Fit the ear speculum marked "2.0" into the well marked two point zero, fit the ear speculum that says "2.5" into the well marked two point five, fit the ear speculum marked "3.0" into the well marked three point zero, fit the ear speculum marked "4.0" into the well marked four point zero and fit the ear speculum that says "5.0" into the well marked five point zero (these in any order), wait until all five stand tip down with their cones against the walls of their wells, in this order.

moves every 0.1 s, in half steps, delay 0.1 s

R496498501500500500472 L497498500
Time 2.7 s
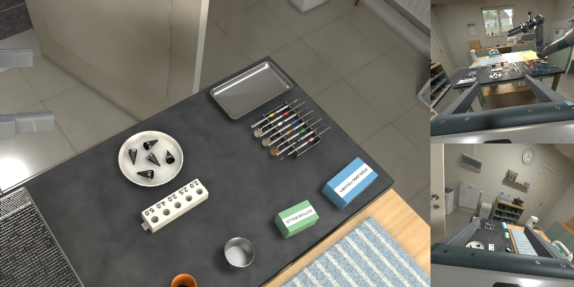C558 R453623344591526533539479410128e377681287 L394653484550524417415496448128e284675541

R506504501501502502500
R520512500502506503500
R544528499503514508500
R566546501505520514500
R584564505508526517500
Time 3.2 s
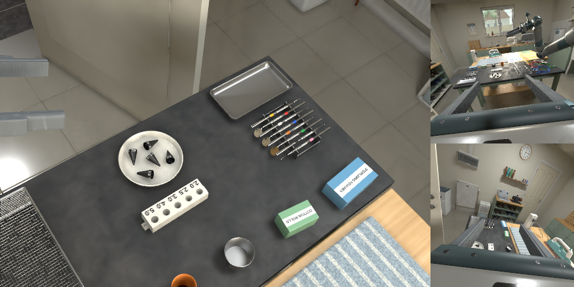C558 R461628344592529528534482408100e378681288 L394653484550524417415496448128e284675541

R591580512509530518500
R582592519510534520500
R561600525511538522500 L496498501
R533604530511538524500e536508545
R508606534511538524500e532492529
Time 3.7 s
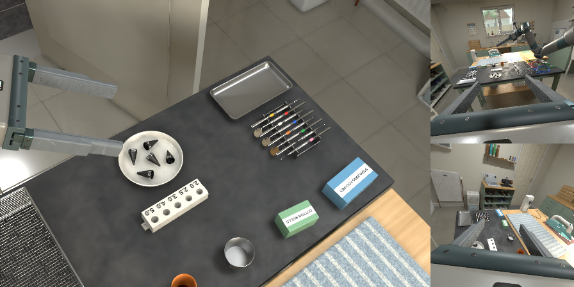C558 R477649348590543507511493401100e385681295 L394653484550524417415496448128e284675541

R504606535511538524500e534470512
R514606532511538524500e542456509
R524606532511538524500e550456523
R528606534512538526500e554464539
R524604539512538526500e555474554
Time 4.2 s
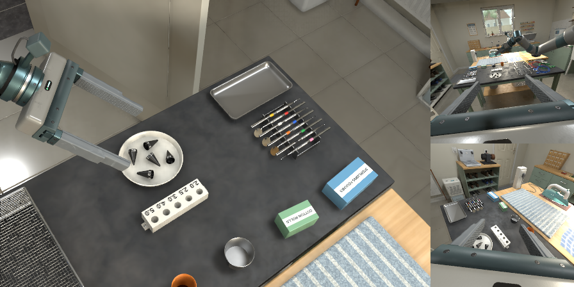C558 R481673356579560486481501402100e394674300 L394653484550524417415496448128e284675541

R520602543512538526500e553484565
R513600548512538523500e551486572
R508598554512536523500e550488577
R505590556512536523500e548488584
R503582560512536526500e547490592
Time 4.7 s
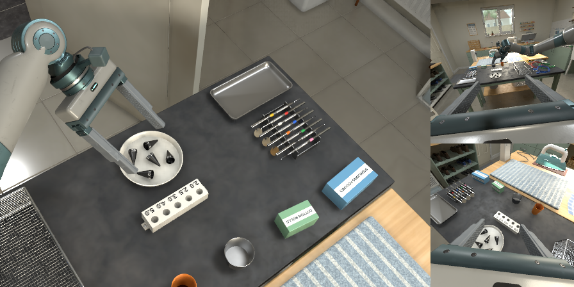C558 R485696366560575471453503412100e405670315 L394653484550524417415496448128e284675541

R499574558511534522500e540488587
R498570554509528518500e533486575
R494560542508522514500e525488556
R494544532506516511500e518490544
R496524521505510506500e512492529
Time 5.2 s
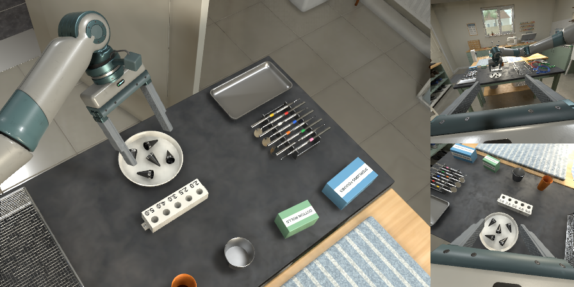C558 R485711377542584465435500424100e412668330 L394653484550524417415496448128e284675541

R497510512e508490517
Re506490508
hold
hold
hold
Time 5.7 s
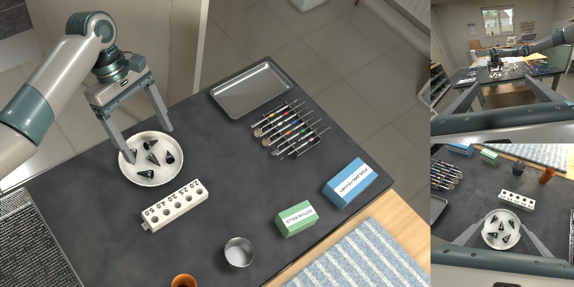C558 R485713379540585465434500425100e413666331 L394653484550524417415496448128e284675541

hold
hold
hold
R496496498
R494494499
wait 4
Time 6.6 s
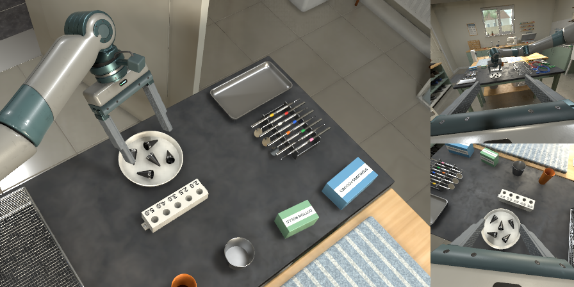C558 R485712379540585465434500425100e413666331 L394653484550524417415496448128e284675541

Re508482501
Re515464496
Re518452494
Re517448492
Re516446495
Re518442497
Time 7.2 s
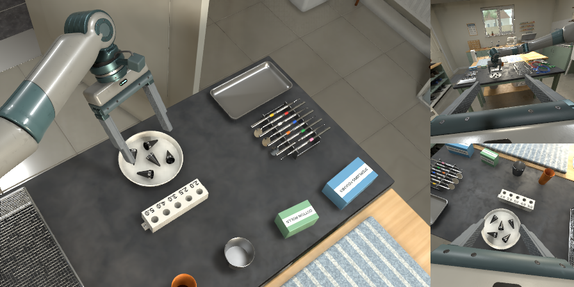C558 R485712379540584465434500425100e416656328 L394653484550524417415496448128e284675541

Re516448501
Re514448502
Re514448505
Re513448508
Re513452510
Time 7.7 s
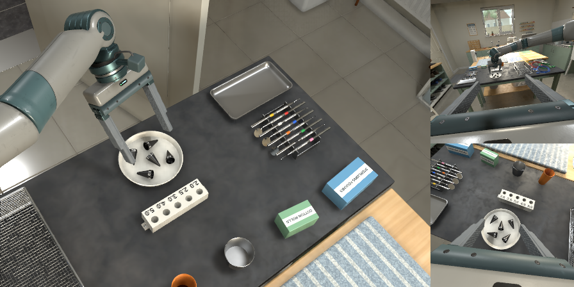C558 R485712379540584465434500425100e419644327 L394653484550524417415496448128e284675541

Re511452512
Re510448510
Re510446513
Re509446516
Re510450523
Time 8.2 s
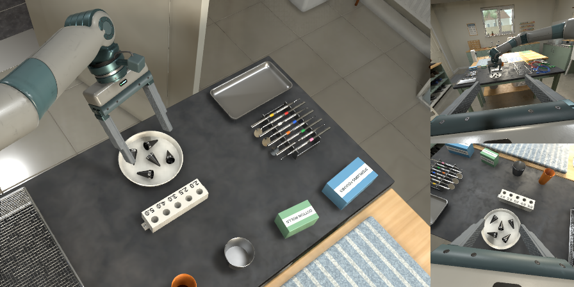C558 R485712379540585465434500425100e421632329 L394653484550524417415496448128e284675541

Re508450521
Re509450526
Re507452530
Re505460524 Le504496499
hold
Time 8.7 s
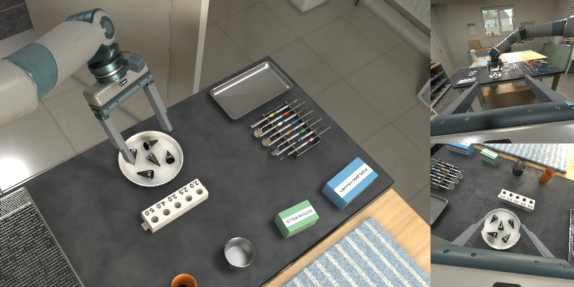C558 R485712379540585465434500425100e422623332 L394652484550524417415496448128e284675541

hold
hold
R497498500
hold
R497498500500500500460
R497500500499500498460
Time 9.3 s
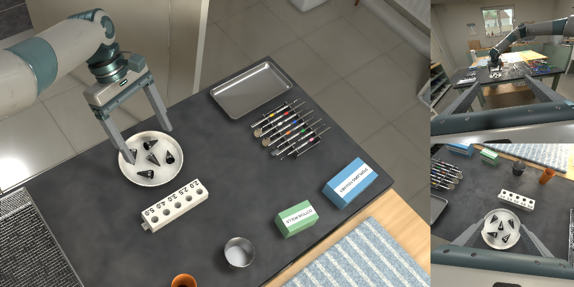C558 R485712379540585465434500425099e422620333 L394653484550524417415496448128e284675541

R497506500498500497460
R498512501495498496471
R500514500495498496500
R500514500495498496500
R499514498496498495500
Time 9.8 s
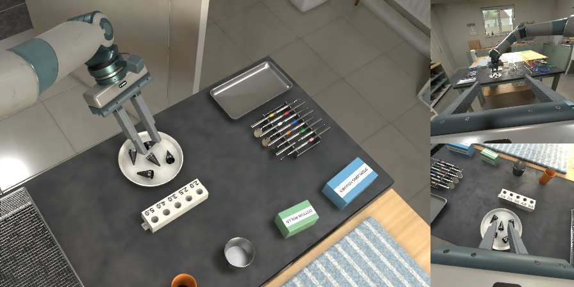C558 R485715379542583463434500425030e422622335 L394653484550524417415496448128e284675541

R497514500495498494500
R498514501495498494500
R498516501
R500522500
R499524498499500498500
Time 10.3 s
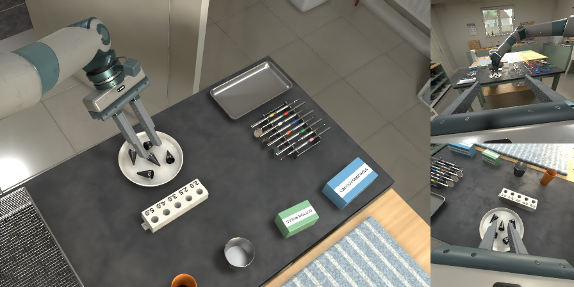C558 R486719379545580461435500424030e423625337 L394653484550524417415496448128e284675541

R497524500
R497518500
R497512500
R497504500
R497500500
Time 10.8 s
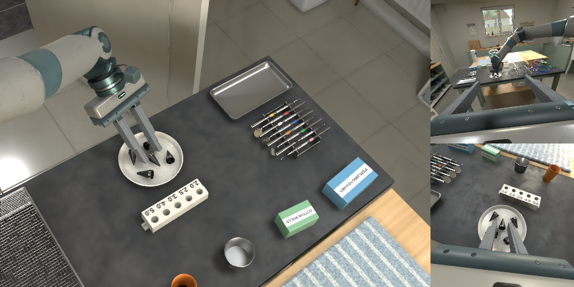C558 R486723379545580461435500424030e423627338 L394653484550524417415496448128e284675541

hold
hold
R497498500500500500496
hold
R497496500500500500496
hold
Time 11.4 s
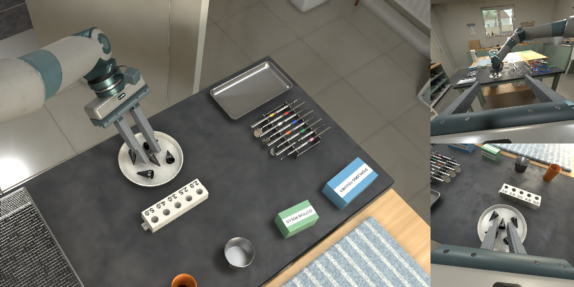C558 R486724379545580461435500424022e423627338 L394653484550524417415496448128e284675541

R497496500500500500496
hold
R497498500500500500496
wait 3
R498488501504502499500e501490504 Le506500498
R497476500508506501500
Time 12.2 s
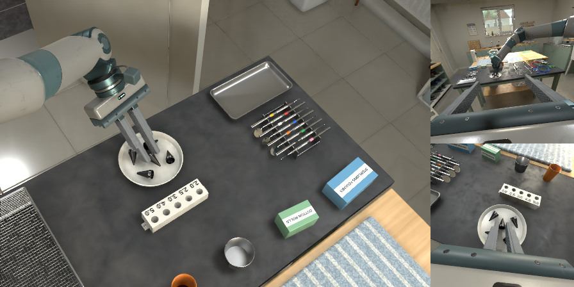C558 R486724379545580461435500424019e423627338 L394653484550524417415496448128e284675541

R499462498518514504500
R498454494528522507500
R500452490533528508500
R504456485535528506500
R506462481535528506500
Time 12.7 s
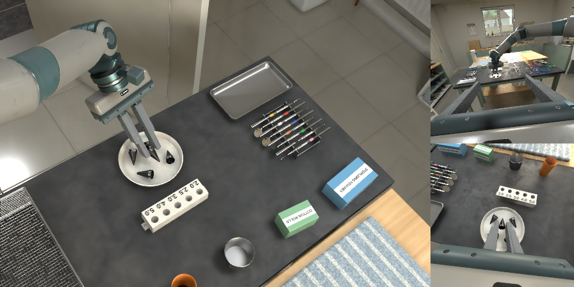C558 R486716378537588470425509434019e421622329 L394653484550524417415496448128e284675541

R509468478536528508500
R510476473536528508500
R510482470536528508500
R512488466533528508500
R514490465535528506500
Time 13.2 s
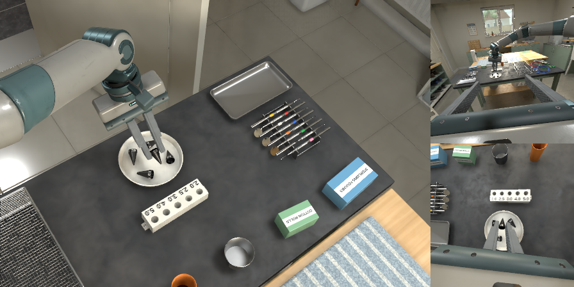C558 R488710372527595488412519456019e417622316 L394653484550524417415496448128e284675541

R515494464535528506500
R517494462535528506500
R517496462535528506500
R517496462535528506500
R516498461535528506500
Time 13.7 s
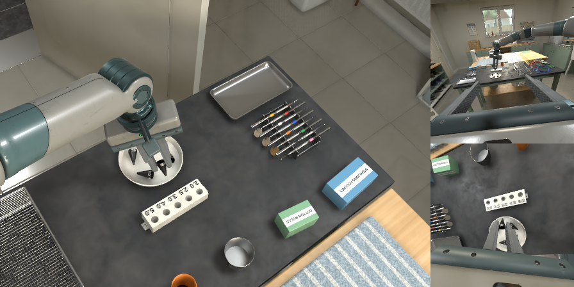C558 R493710364521597508404522482019e412625306 L394653484550524417415496448128e284675541

R516498461535528506500
R516498461535528506500
R515496464535528506500
R515498466535528506500
R513498468536528508500
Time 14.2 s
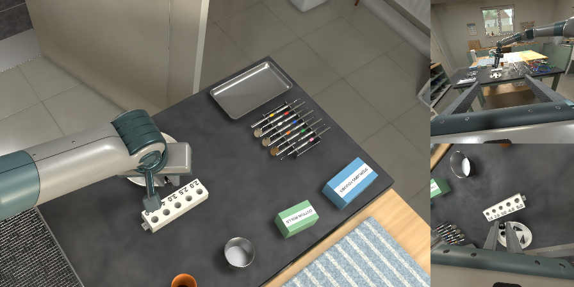C558 R497710355520594529402518508019e408628299 L394653484550524417415496448128e284675541

R512500473536528508500
R511502474535528506500
R507504480534528505500
R505506484532526506500
R503506488526522505500
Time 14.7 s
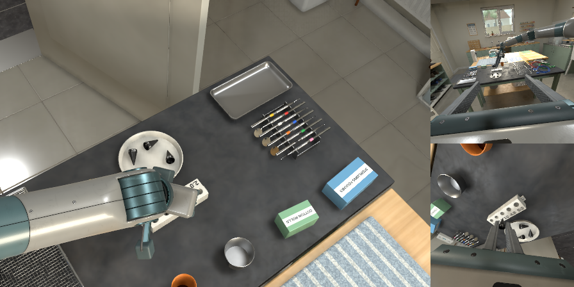C558 R500711350523584549406507533019e404632294 L394653484550524417415496448128e284675541

R501506492518516504500
R499504496
R498502501506504501500
hold
hold
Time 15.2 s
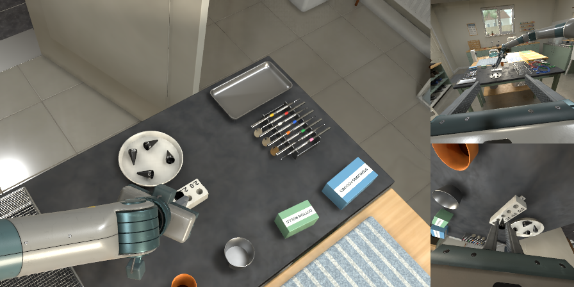C558 R500713348525579556409500542019e403634293 L394653484550524417415496448128e284675541

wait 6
R497496502
hold
hold
hold
R496506498
R496518498497500500500
R495526496
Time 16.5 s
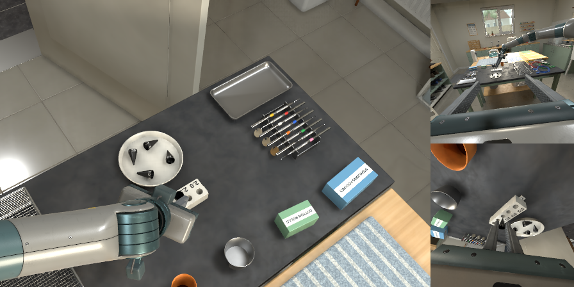C558 R500714348525579556409500542019e403635293 L394653484550524417415496448128e284675541

R496528498
R498522497
R496514498499500498515
R497506500498500501508
hold
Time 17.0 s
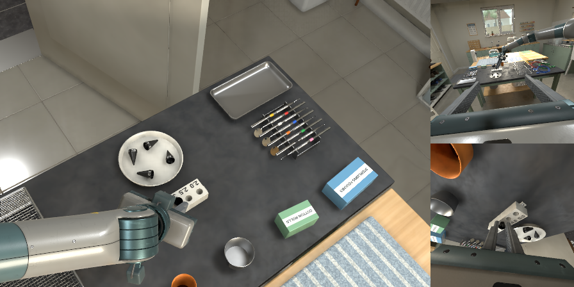C558 R500719348525580555409501542027e404636294 L394653484550524417415496448128e284675541

R497498500500500500500
R497496500
hold
hold
R496490501499494498500
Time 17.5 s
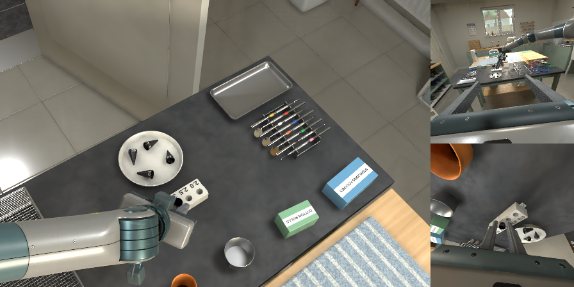C558 R500719348525580555409500542027e404636294 L394653484550524417415496448128e284675541

R497484502499488496500
R496474511498478491500
R493470520499468488500
R490468537498462487500
R487472552498458487497e521498534
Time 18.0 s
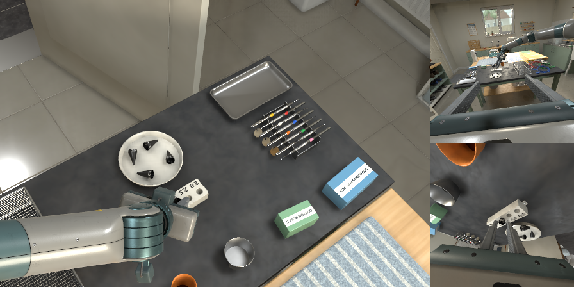C558 R500715351520579558403507525027e405636296 L394653484550524417415496448128e284675541

R484476569496458485500e526498538
R481482579496458485500e526500541
R481490584496458485500e524504545
R479498583499460486500
R480506577499460486500
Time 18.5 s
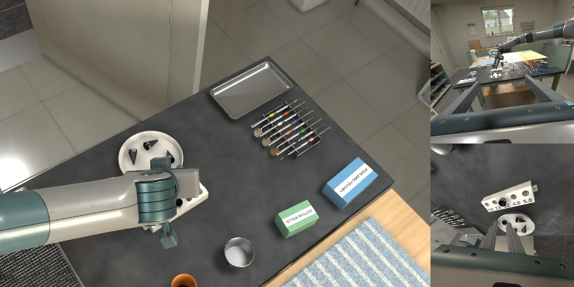C558 R496712367510579561402518493024e410636304 L394653484550524417415496448128e284675541

R481514569498462487500
R485518554497470490500
R489518538500478493500
R493514520499488496500
R494508509500494497500
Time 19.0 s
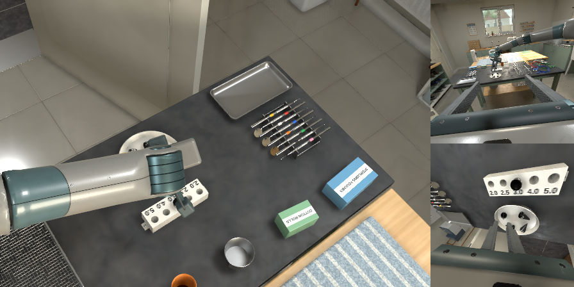C558 R494716378502579561407524472024e414639312 L394653484550524417415496448128e284675541

R497504502
R497500500
hold
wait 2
R500504497
R503512498
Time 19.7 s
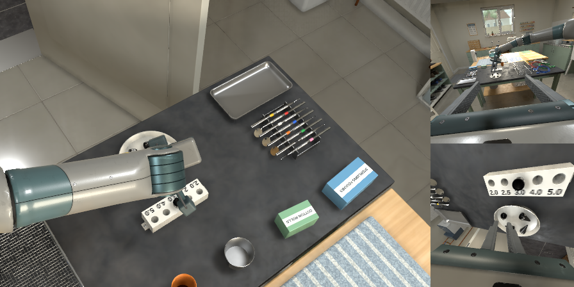C558 R494717378502579561408525471024e414640313 L394653484550524417415496448128e284675541

R503518498
R503520500
R503518500
R503518500
R501512502
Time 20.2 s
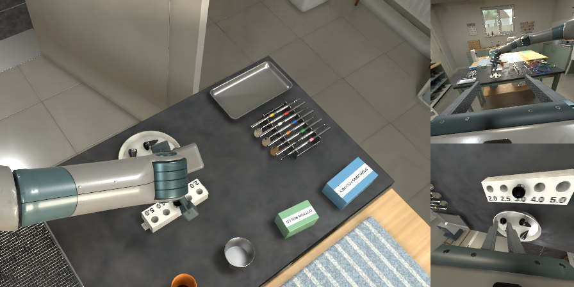C558 R496722378502579561408525471024e415643316 L394653484550524417415496448128e284675541

R500506503
R498500501
hold
hold
R496496501500500500496
hold
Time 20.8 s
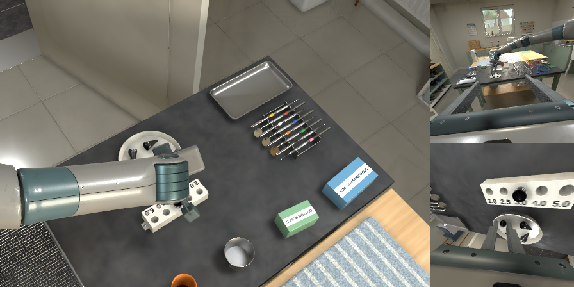C558 R496724378502579561408525471024e415644317 L394653484550524417415496448128e284675541

R496496501500500500496
hold
R497496500500500500496
hold
hold
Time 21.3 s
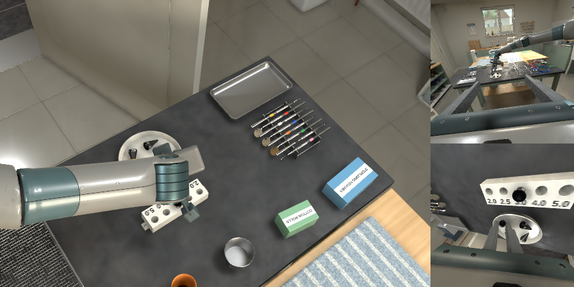C558 R496723378502579561407525471019e415644317 L394653484550524417415496448128e284675541

hold
R496488501498498497500
R497478500492494493500
R499464498486486485500
R499456496479478478500
R502454493476474475500
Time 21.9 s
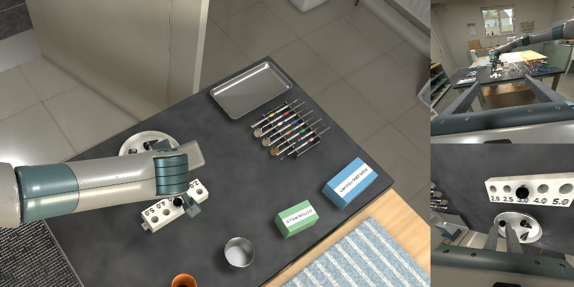C558 R496720378503582557411528465019e415639315 L394653484550524417415496448128e284675541

R504456489474472475500
R508464484474472475500
R510470483472472473500
R512476479474472472500
R512480476474472472500
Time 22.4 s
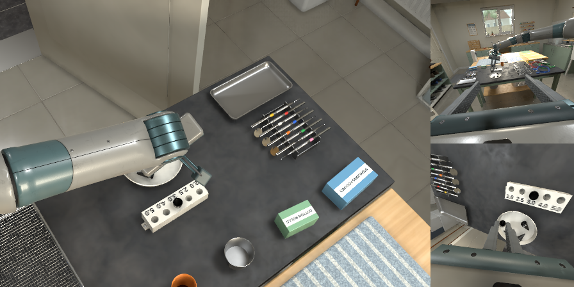C558 R498712375510590542427535441019e415632313 L394653484550524417415496448128e284675541

R514484472474472472500
R517488472474472472500
R517490472475472474500
R517494472474472475500
R517494472472472473500
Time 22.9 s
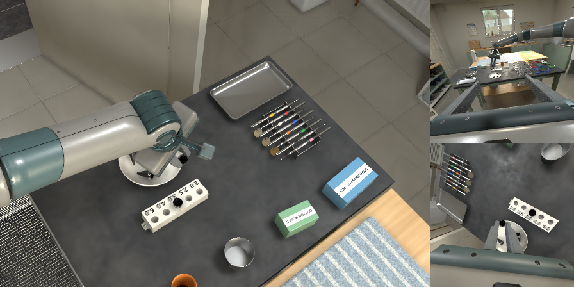C558 R502710369522594527450535421019e414629310 L394653484550524417415496448128e284675541

R516494471474472472500
R517494470474472472500e493490488
R516494471474472472500e493488488
R515496474474472472500
R514498475475472474500
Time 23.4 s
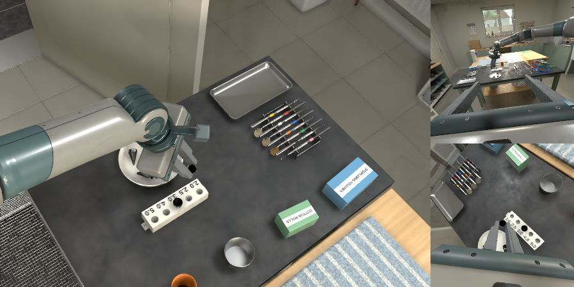C558 R507709363537592514475525406019e412626306 L394653484550524417415496448128e284675541

R512500476475472474500
R510502480475472474500
R508506484475472474500
R508508487476474475500
R506510491480480480500
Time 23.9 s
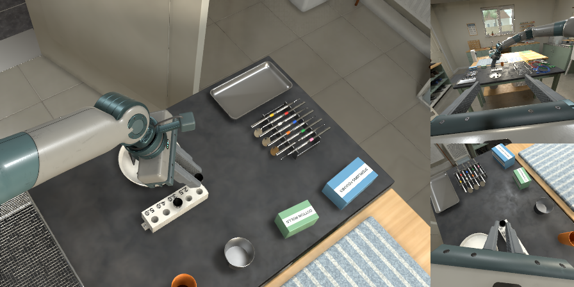C558 R510711358553585507500509400019e410627302 L394653484550524417415496448128e284675541

R501510494486486485500
R499508498491492492500
R497504500496496495500
hold
R497498500
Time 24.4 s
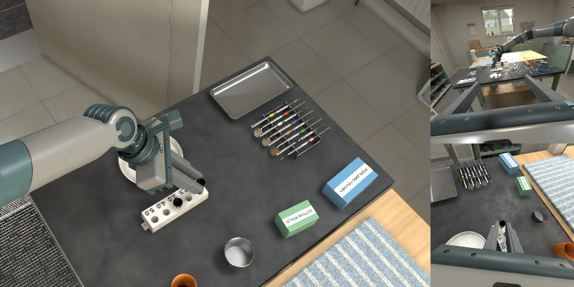C558 R511713357559580505509500400019e409628301 L394653484550524417415496448128e284675541

hold
hold
hold
R498508501
R498518501498498501500
R498526501
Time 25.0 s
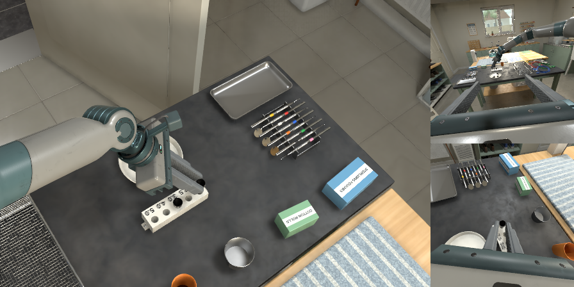C558 R511714357559580505509500400019e410629302 L394653484550524417415496448128e284675541

R498526501
R497522500501500502500
R497514500501500502514
R497504500500500500508
R498500501500500500496
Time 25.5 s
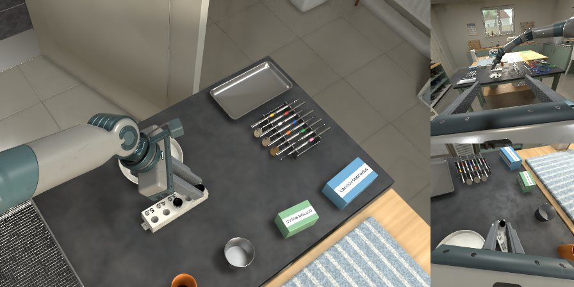C558 R511719357558581505510500400032e410631303 L394653484550524417415496448128e284675541

hold
hold
hold
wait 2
R496488501500496500497
R494482502500490500500
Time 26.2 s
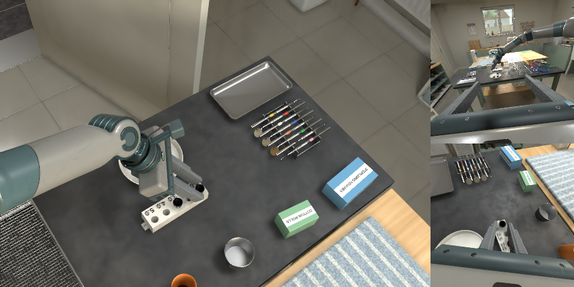C558 R511720357558581506510500400029e410631304 L394653484550524417415496448128e284675541

R489472508500480497500
R479466518500470497500
R465464536500464497500
R450468550502462499500e489484478
R438476564502462499500
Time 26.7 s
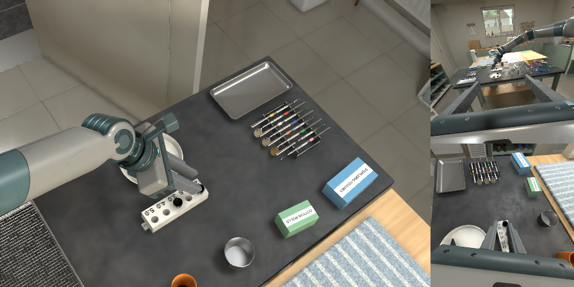C558 R507714361557580516528500404026e407628298 L394653484550524417415496448128e284675541

R429482573502462499500
R425490576502462499500
R423500577502462499500
R428510571502462499500
R435518563502464499500
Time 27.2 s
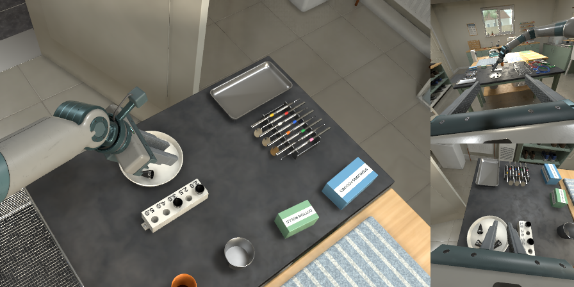C558 R492712377551580533554500416026e405628294 L394653484550524417415496448128e284675542

R450524550502472499500
R464524535502480499500e510502513
R478520521502488499500
R489512508
hold
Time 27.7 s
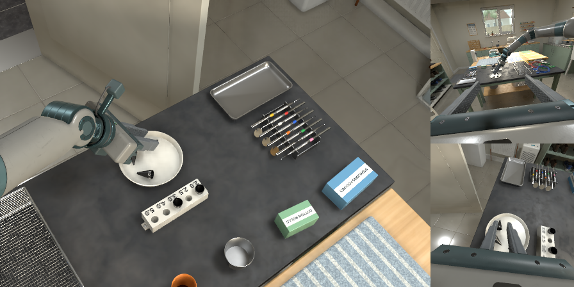C558 R484717385545579542568500427026e405629295 L394653484550524417415496448128e284675542

hold
hold
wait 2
R496506505
R494512509
R494520509498500501500
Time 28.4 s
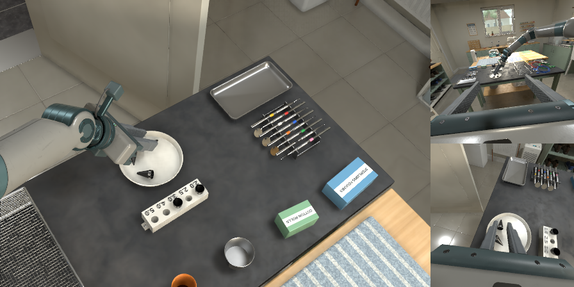C558 R484719386545579542568500427026e406629296 L394653484550524417415496448128e284675542

R496520505
R497520502
R497518500
R497512500
R497506500
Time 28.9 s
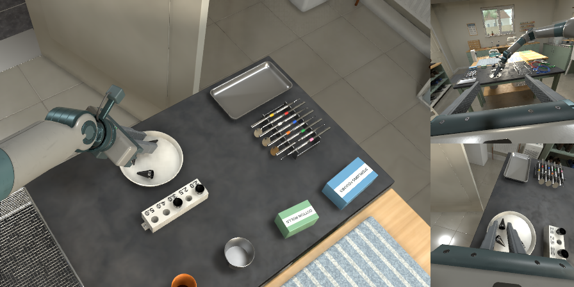C558 R483723387545579542568500427026e407631298 L394653484550524417415496448128e284675542

hold
hold
hold
R497498500500500500496
hold
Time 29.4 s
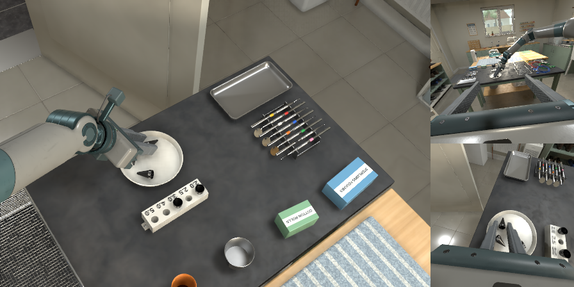C558 R483724387545579542568500427022e407631298 L394653484550524417415496448128e284675542

R496498501500500500496
hold
R497496502502500499496
hold
hold
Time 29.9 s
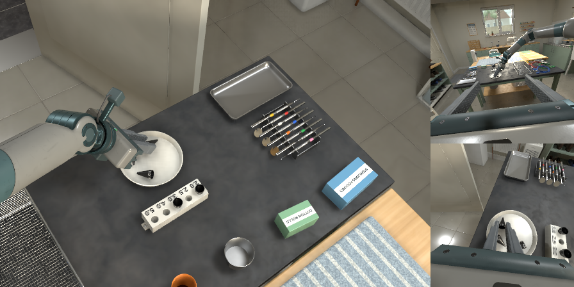C558 R483724387545579542568500427019e407631298 L394653484550524417415496448128e284675542

R497498500
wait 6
R499498498
hold
hold
hold
R496488501494496499500
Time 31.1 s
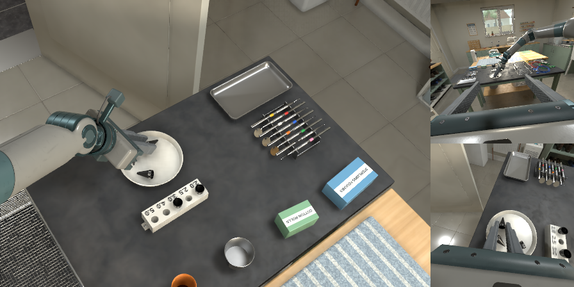C558 R484724386545579542568500427019e407631298 L394653484550524417415496448128e284675542

R496476501492490499500
R497460502485480496500
R497452500477472492500
R499450496473468490500
R498452491471466492500
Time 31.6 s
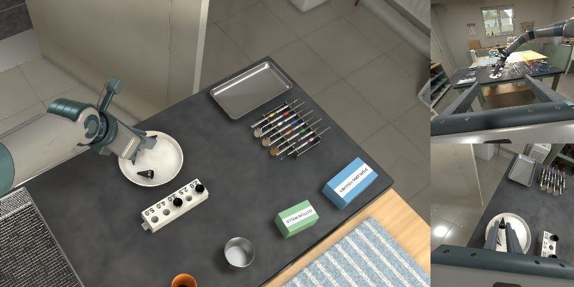C558 R484717386542582539578489439019e407628298 L394653484550524417415496448128e284675542

R500460487470464493500
R501466484470464493500
R502474479470464490500
R504480475470464490500e507480512
R504486472470464490500
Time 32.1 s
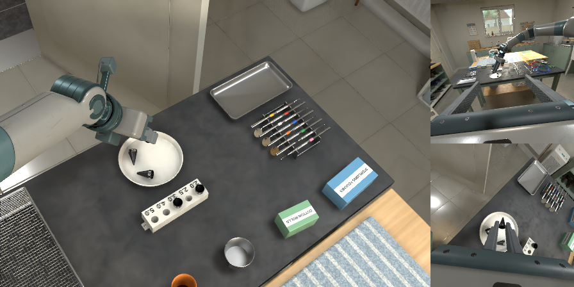C558 R484711382538587530590472467019e408624298 L394653484550524417415496448128e284675542

R506490471471464492500
R504494469470464493500
R508494467470464493500
R508496464468466491500
R506498461470466490500
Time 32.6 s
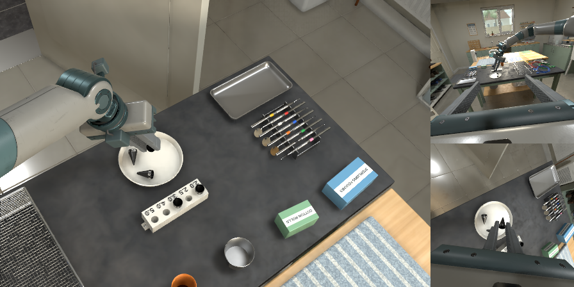C558 R486709375537591520593463500019e408621300 L394653484550524417415496448128e284675541

R506498461470464490500
R507498460470464490500
R509498458468464491500
R509498458470466493500
R507496460471466492500
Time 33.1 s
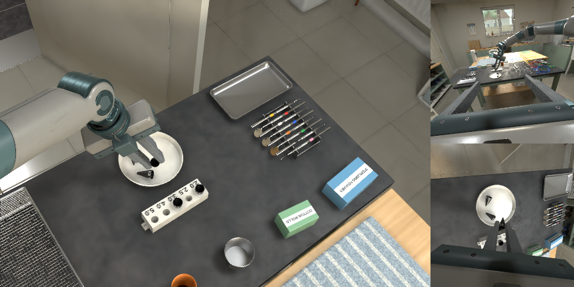C558 R489710366539592509585460534019e408621299 L394653484550524417415496448128e284675541

R507496460471466492500
R507498460470464490500
R507498460468464491500
R508498461470464490500e501496502
R508496464470464490500
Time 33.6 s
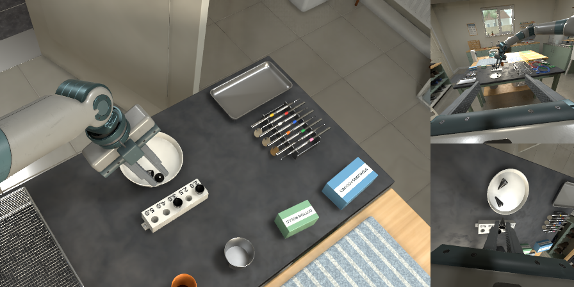C558 R491710357544590500569466564019e407620297 L394653484550524417415496448128e284675541

R506498465471464492500e497508492
R505498466471464492500
R505500466471466492500
R506498471470464490500
R505500474470464490500
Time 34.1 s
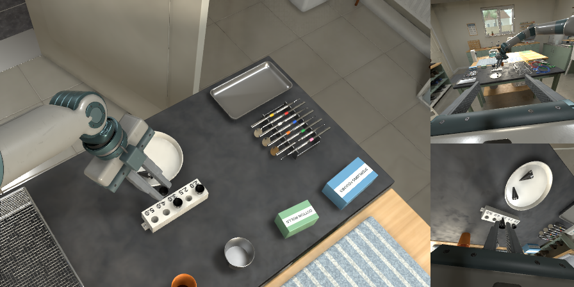C558 R493710350551586494546479586019e405622295 L394653484550524417415496448128e284674541

R503502478470464490500
R503504480471466492500
R502506483472468493500
R500506487478474494500
R500506493484482495500e502514499
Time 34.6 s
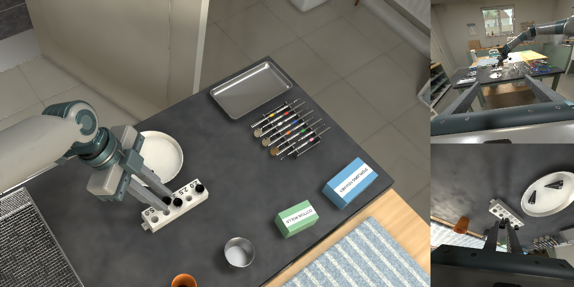C558 R494712345558581490521497598019e404623293 L394653484550524417415496448128e284674541

R498504497492490496500
R497502500496496498500
hold
hold
hold
hold
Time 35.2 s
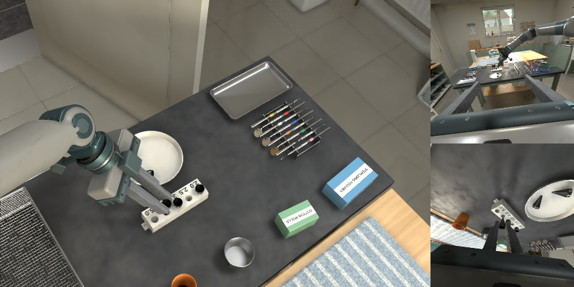C558 R494713345560579489517501599019e403624292 L394653484550524417415496448128e284675541

hold
R497508500
R497518500500498500500
R497526500
R497528500502498499500
R497522500
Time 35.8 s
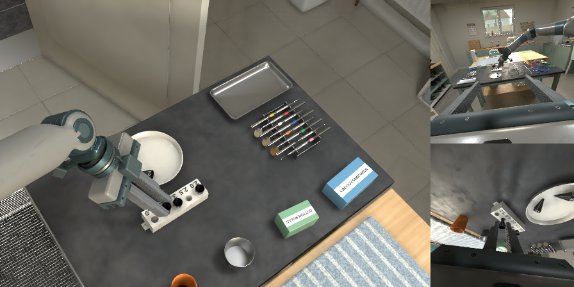C558 R494717345560580490516501599019e404626293 L394653484550524417415496448128e284675541

R497514500502500499515
R497504500500500500508
hold
R496498501
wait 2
R497490500500504500500
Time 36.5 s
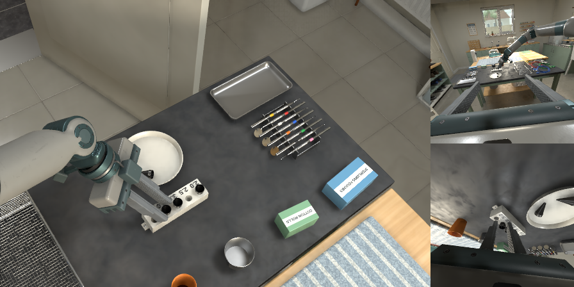C558 R494720344560580490516500599027e404626294 L394653484550524417415496448128e284675541

R498484501497510500500
R496476505496524501500
R492472513491534502500
R487470522490542503500
R484470532488544504497
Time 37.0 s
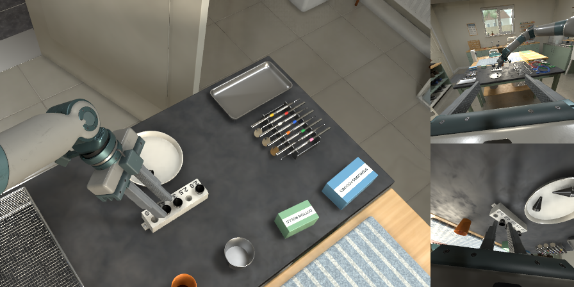C558 R493716346556580476534504594027e409625301 L394653484550524417415496448128e284675541

R478472541488544504500
R474476549488544504500
R470482557487544502500e547494617
R468486564488544501500e545500624
R466490568488544501500e540504630
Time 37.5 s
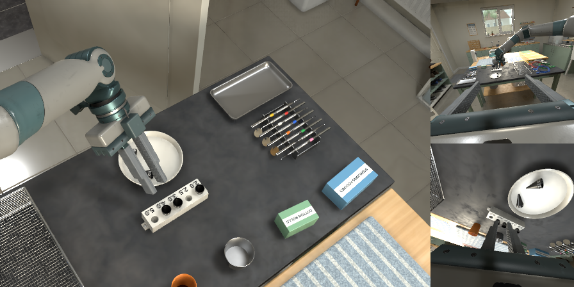C558 R489711357542578453563513577024e419623322 L394653484550524417415496448128e284675541

R464494569490544503500
R465496566488544504500
R466498565488544504500
R468502561488544504500
R469508558490542503500
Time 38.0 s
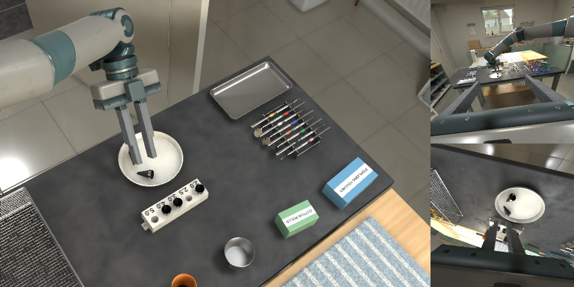C558 R482711372521574436584520550024e424627349 L394653484550524417415496448128e284675542

R473512550490542503500
R477516542490538503500
R481520532491532502500
R487520522494522499500
R490516510497512500500
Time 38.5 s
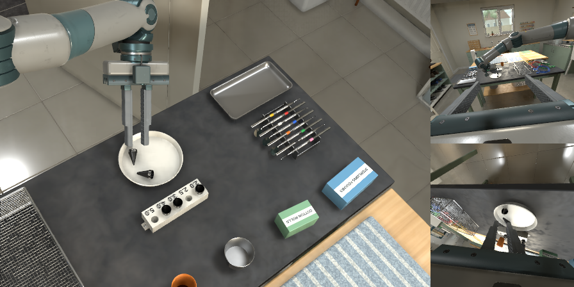C558 R477715381500569428594525524024e423636371 L394653484550524417415496448128e284675542

R494510502
hold
hold
hold
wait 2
R496506498
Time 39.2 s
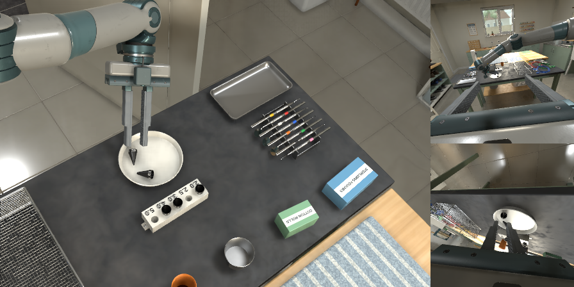C558 R477717381499569427594525522024e422638373 L394653484550524417415496448128e284675542

R493516498
R490526497
R489526496499502498500
R490522497
R493514498
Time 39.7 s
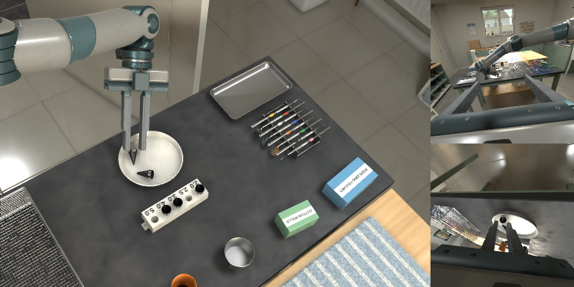C558 R476722381499568427595525521024e422641374 L394653484550524417415496448128e284675541

hold
R496500498
L497498500
R496498498500500500496
hold
hold
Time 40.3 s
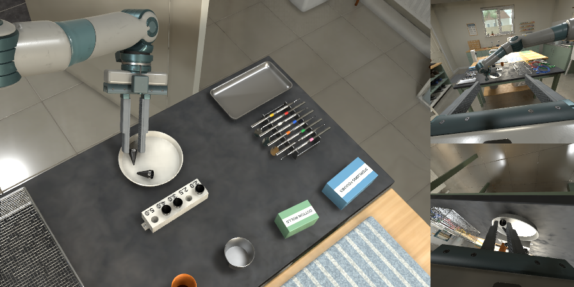C558 R476723381499568427595524521020e422642374 L394653484550524417415496448128e284675541

R497498500500500500496
hold
R497498500500500500496
hold
hold
R497488500504502499500
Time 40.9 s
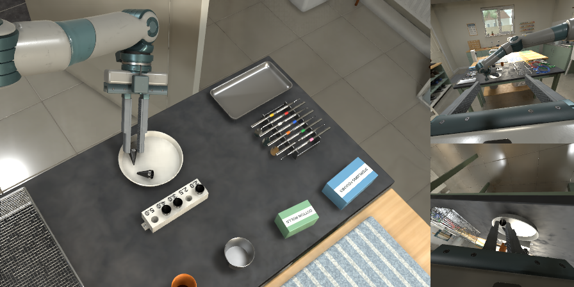C558 R476723381498568427595525521019e422642374 L394653484550524417415496448128e284675541

R497478500509506496500
R499466496517516490500
R502460493524524485500
R506458491528528484500
R510458487530530483500
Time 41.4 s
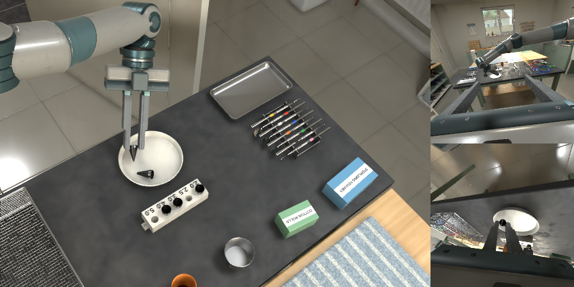C558 R476717380496577437598515512019e424635364 L394653484550524417415496448128e284675542

R514464482530530483500
R519470478531530482500
R521478474531530482500
R525482474531530482500
R527488470531530482500
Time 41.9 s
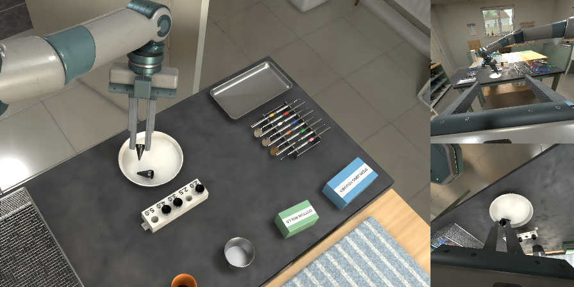C558 R481711376495590457600501491019e424629347 L394653484550524417415496448128e284675541

R530490467530530483500
R532492463531530482500
R532494463531530482500
R534496462531530482500
R534496462531530482500
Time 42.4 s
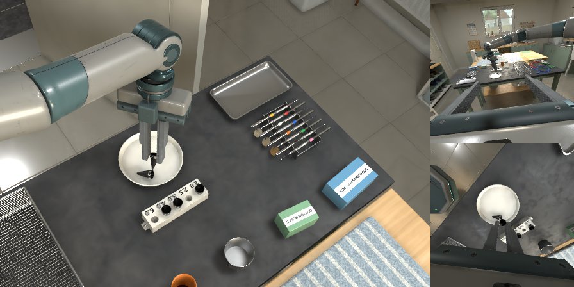C558 R489710368501598480594493467019e421629330 L394653484550524417415496448128e284675541

R534496462531530482500
R534494462531530482500
R532496463530530483500
R531496464528528481500
R530498467530528480500
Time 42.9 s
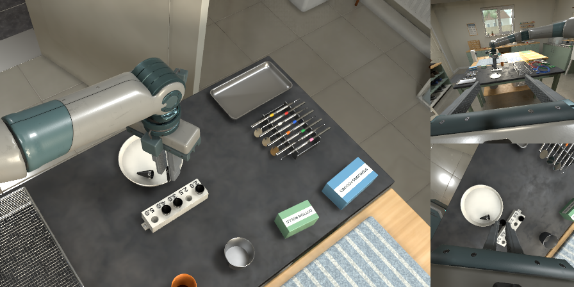C558 R497710360512599502583491445019e416630315 L394653484550524417415496448128e284675541

R527496470530530480500
R526500471531530482500
R524500475531530482500
R519506478531528482500
R514506482528526481500
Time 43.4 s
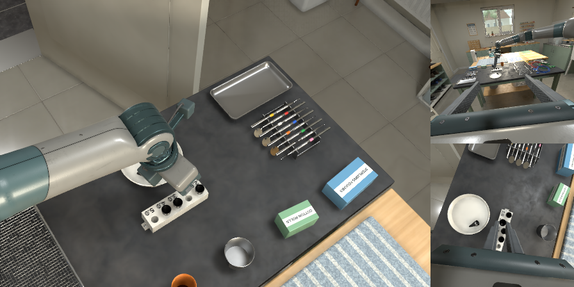C558 R503711353528594520567496426019e409632302 L394653484550524417415496448128e284675541

R509510486522522486500
R506510491516516491500
R502506496511508494500
R499504498505504496500
hold
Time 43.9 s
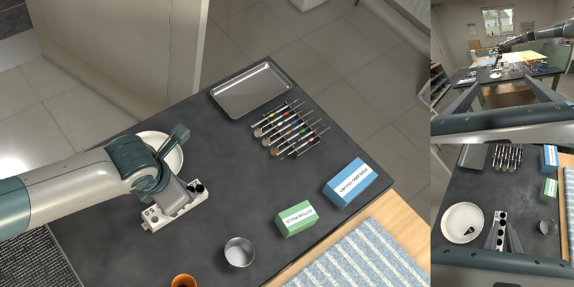C558 R505713351537589527558501419019e405633296 L394653484550524417415496448128e284675541

hold
hold
R497498502
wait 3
R496506501
R496516501498500501500
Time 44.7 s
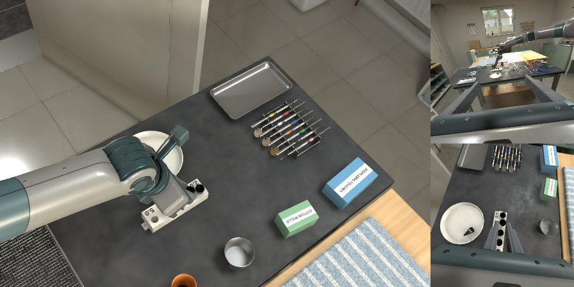C558 R505714352537589527558500419019e405634296 L394653484550524417415496448128e284675541

R496526501
R497526502497500502500
R497520502
R497512502498500501514
R497506500500500500508
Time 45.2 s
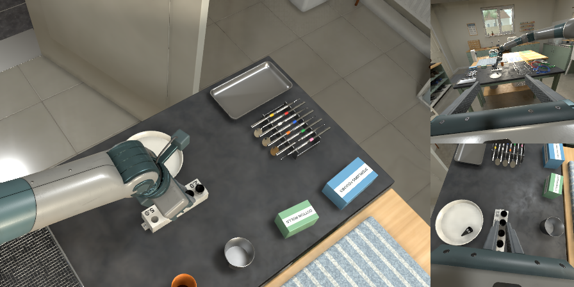C558 R505719352536590526558500419033e406635298 L394653484550524417415496448128e284675541

hold
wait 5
R497494502
Re506494508
hold
R496496501
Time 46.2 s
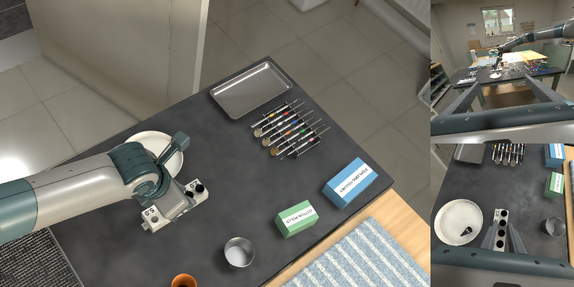C558 R505720352536590526558500419027e407635298 L394653484550524417415496448128e284675541

hold
hold
R497490500497504502500
R497482500496508505500
R495474504494518512500
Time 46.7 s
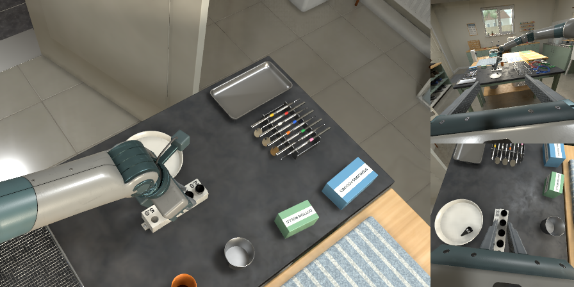C558 R505719352535590524557500418027e407634299 L394653484550524417415496448128e284675541

R492470506492526519500
R487468512490532523500
R482470513488534524497
R476474518486534525500
R471476522486534525500
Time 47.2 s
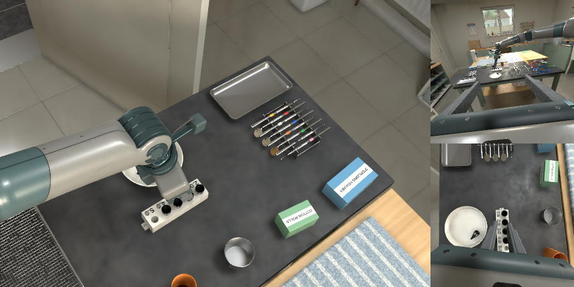C558 R502713354524596511536502407024e412631307 L394653484550524417415496448128e284675541

R468480527487534522500
R466486531487534522500
R464490532488534524500
R464494532488534524500
R462498533488534524500
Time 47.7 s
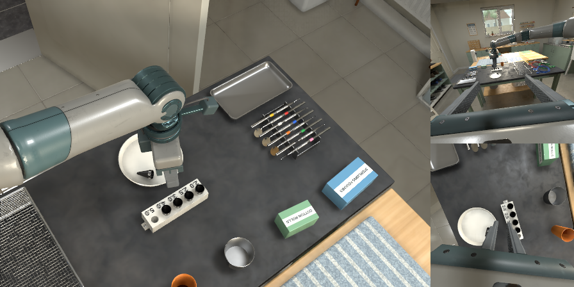C558 R495711361507600498511497401024e418630319 L394653484550524417415496448128e284675541

R464500532486534525500
R464506529486534525500
R468510527488534524500
R470518523490534523500
R474522519490532523500
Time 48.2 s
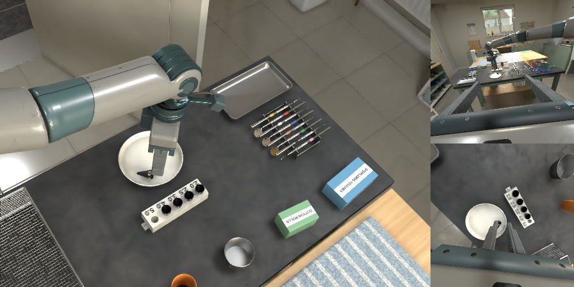C558 R489713367487599490486488402024e422632336 L394653484550524417415496448128e284675541

R479526516490524517500
R484524512492518513500
R489518506
R491512502
hold
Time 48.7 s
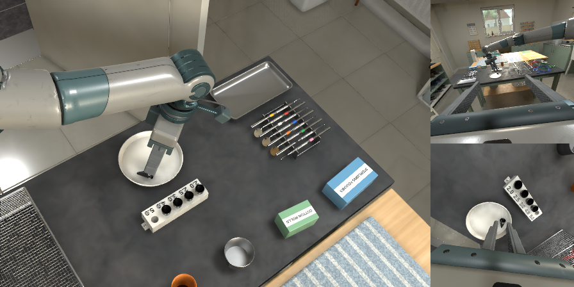C558 R486718369475596488475481405024e423637348 L394653484550524417415496448128e284675541

R494500499
hold
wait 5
R494496499
hold
hold
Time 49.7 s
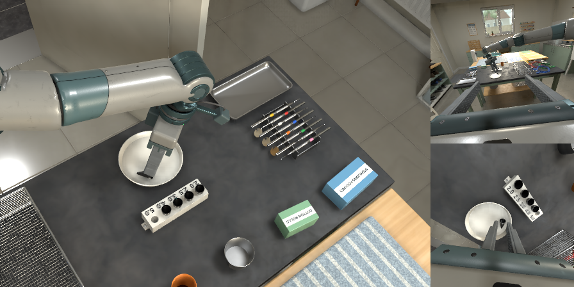C558 R486719369476596487475481405024e423637348 L394653484550524417415496448128e284675541

hold
R495506496
R494516495
R494524495
R492524496
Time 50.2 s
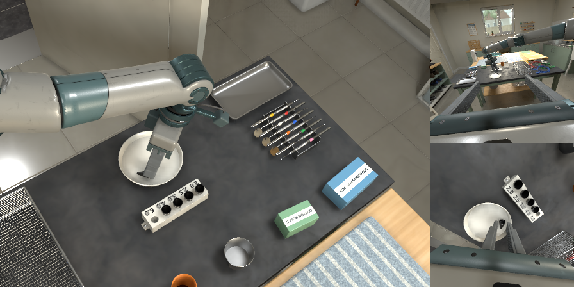C558 R486721368476596487475481405024e423638348 L394653484550524417415496448128e284675541

R492520496
R493512498
hold
hold
R496498501500500500496
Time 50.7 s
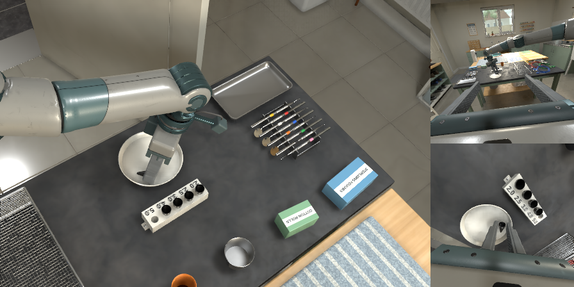C558 R486724368476596487475481405024e423640348 L394653484550524417415496448128e284675541

hold
R496498501500500500496
hold
R494498499500500500496
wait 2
R496488501498502494500
R497476500496502488500
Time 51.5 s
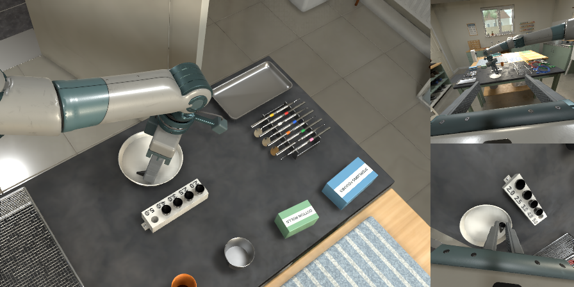C558 R486725368476596487475481405019e423640348 L394653484550524417415496448128e284675541

R496462495493504478506
R497452492490506470500
R496450485487508462500
R498452481486508461500e485456426
R499460476484508459500
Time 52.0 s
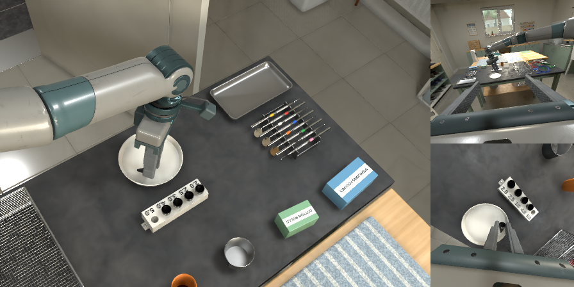C558 R486717366495598480467480408019e421631328 L394653484550524417415496448128e284675541

R500466470484508459500
R502474466486510458500
R503478460487510460500
R503482458484508459500
R502486456484508459500
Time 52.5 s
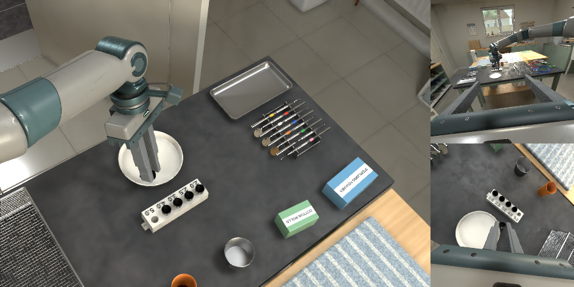C558 R487710359524592469455483413019e416626315 L394653484550524417415496448128e284675541

R502490456484508459500
R502492456484508459500
R502496456483508458500
R502496459483508458500
R501498462483508458500
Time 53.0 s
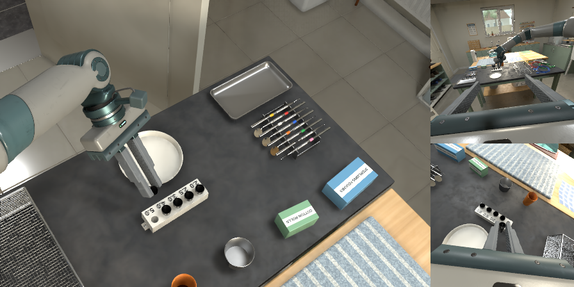C558 R488709349549576457445488417019e413629309 L394653484550524417415496448128e284675541

R500500463483508458500e502518506
R500504467484508459500
R500506473486508461500
R500508483488506467500
R497510490492504476500
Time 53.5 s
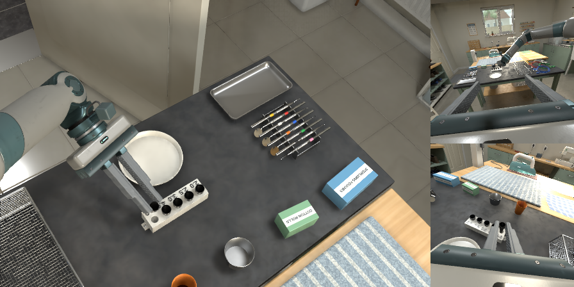C558 R489710341566552446438497422019e414634311 L394653484550524417415496448128e284675541

R496508495495502486500
R496504495497502492500
hold
R497498500
hold
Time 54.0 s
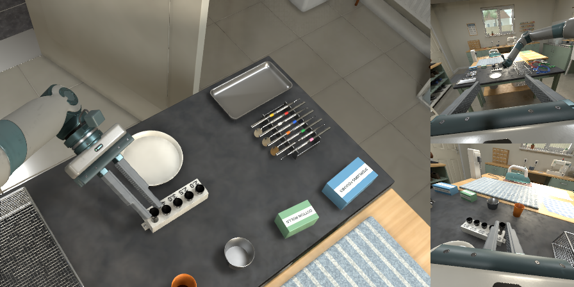C558 R489712340569544443436501423019e414636312 L394653484550524417415496448128e284675541

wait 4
R498498501
hold
hold
R498496501
hold
hold
R498506501
R498518501501500502500
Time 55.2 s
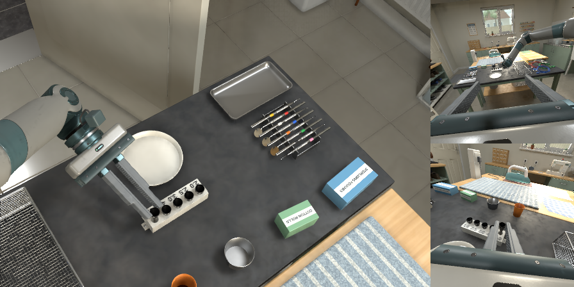C558 R489713340569544443436501423019e415636313 L394653484550524417415496448128e284675541

R498526501
R498526501
R498520501
R497512500500500500514
R497506500500500500508
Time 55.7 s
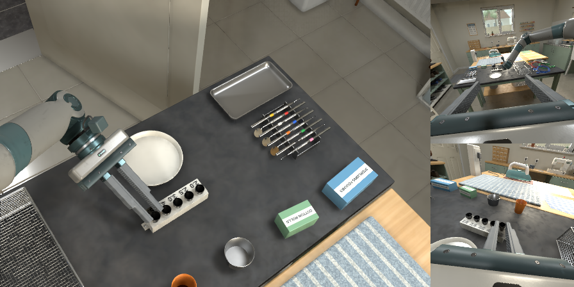C558 R489718340568545442436500424027e415639314 L394653484550524417415496448128e284675541

R501504504501498502500
hold
R501502502 L500500500
hold
hold
R501494502
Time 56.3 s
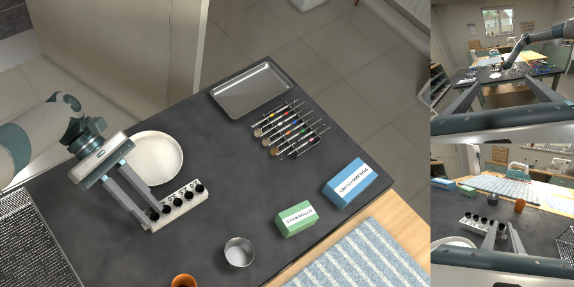C558 R489718340569545443436500423026e415639315 L394653484550524417415496448128e284675541

R501484502
R500466503
R494450502
R478436504e498470487
R463426510500500500523
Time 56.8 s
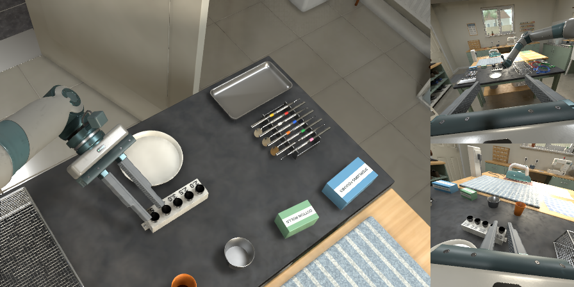C558 R488711341569546443436500423027e414635312 L394653484550524417415496448128e284675541

R448424514
R439428515500500500535 L497498502
R438440517
R444452515
R458468511
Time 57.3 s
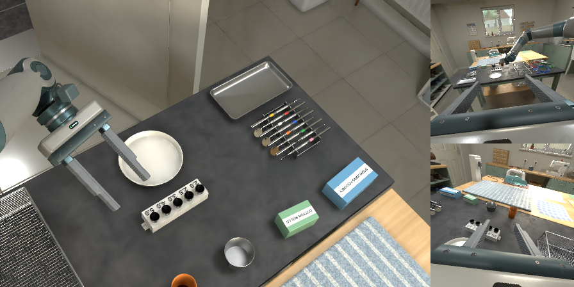C558 R476697344569546444437500422070e412630307 L394653484550524417415496448128e284675541

R475480506
R488488504
R494494502
hold
hold
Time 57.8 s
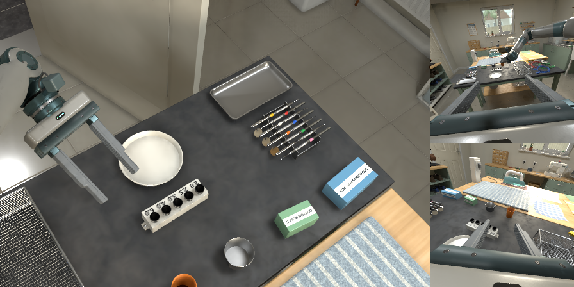C558 R474695345569546444436500423070e412630306 L394653484550524417415496448128e284675541

hold
hold
hold
hold
hold
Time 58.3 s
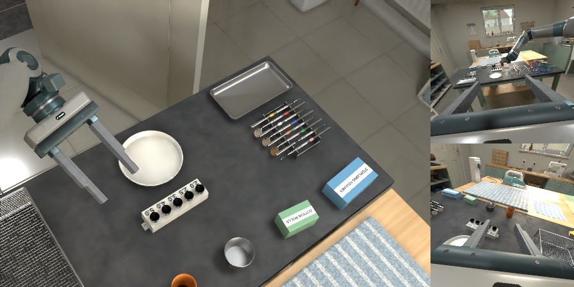C558 R474695345569546444436500423070e412630307 L394653484550524417415496448128e284675541

hold
hold
hold
hold
hold
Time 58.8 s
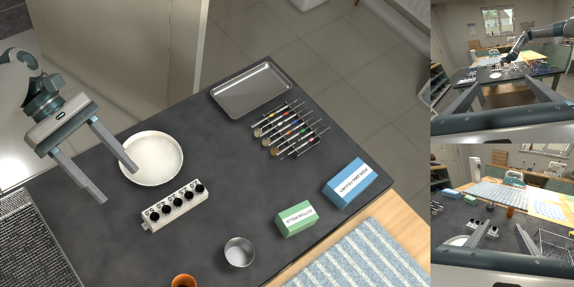C558 R474695345569546444436500423070e412630307 L394653484550524417415496448128e284675541

hold
hold
hold
hold
hold
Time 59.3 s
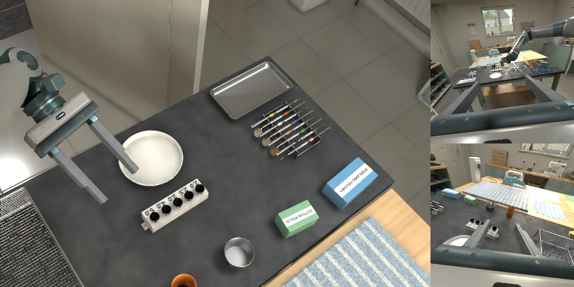C558 R474695345569546444436500423070e412630307 L394653484550524417415496448128e284675541

done
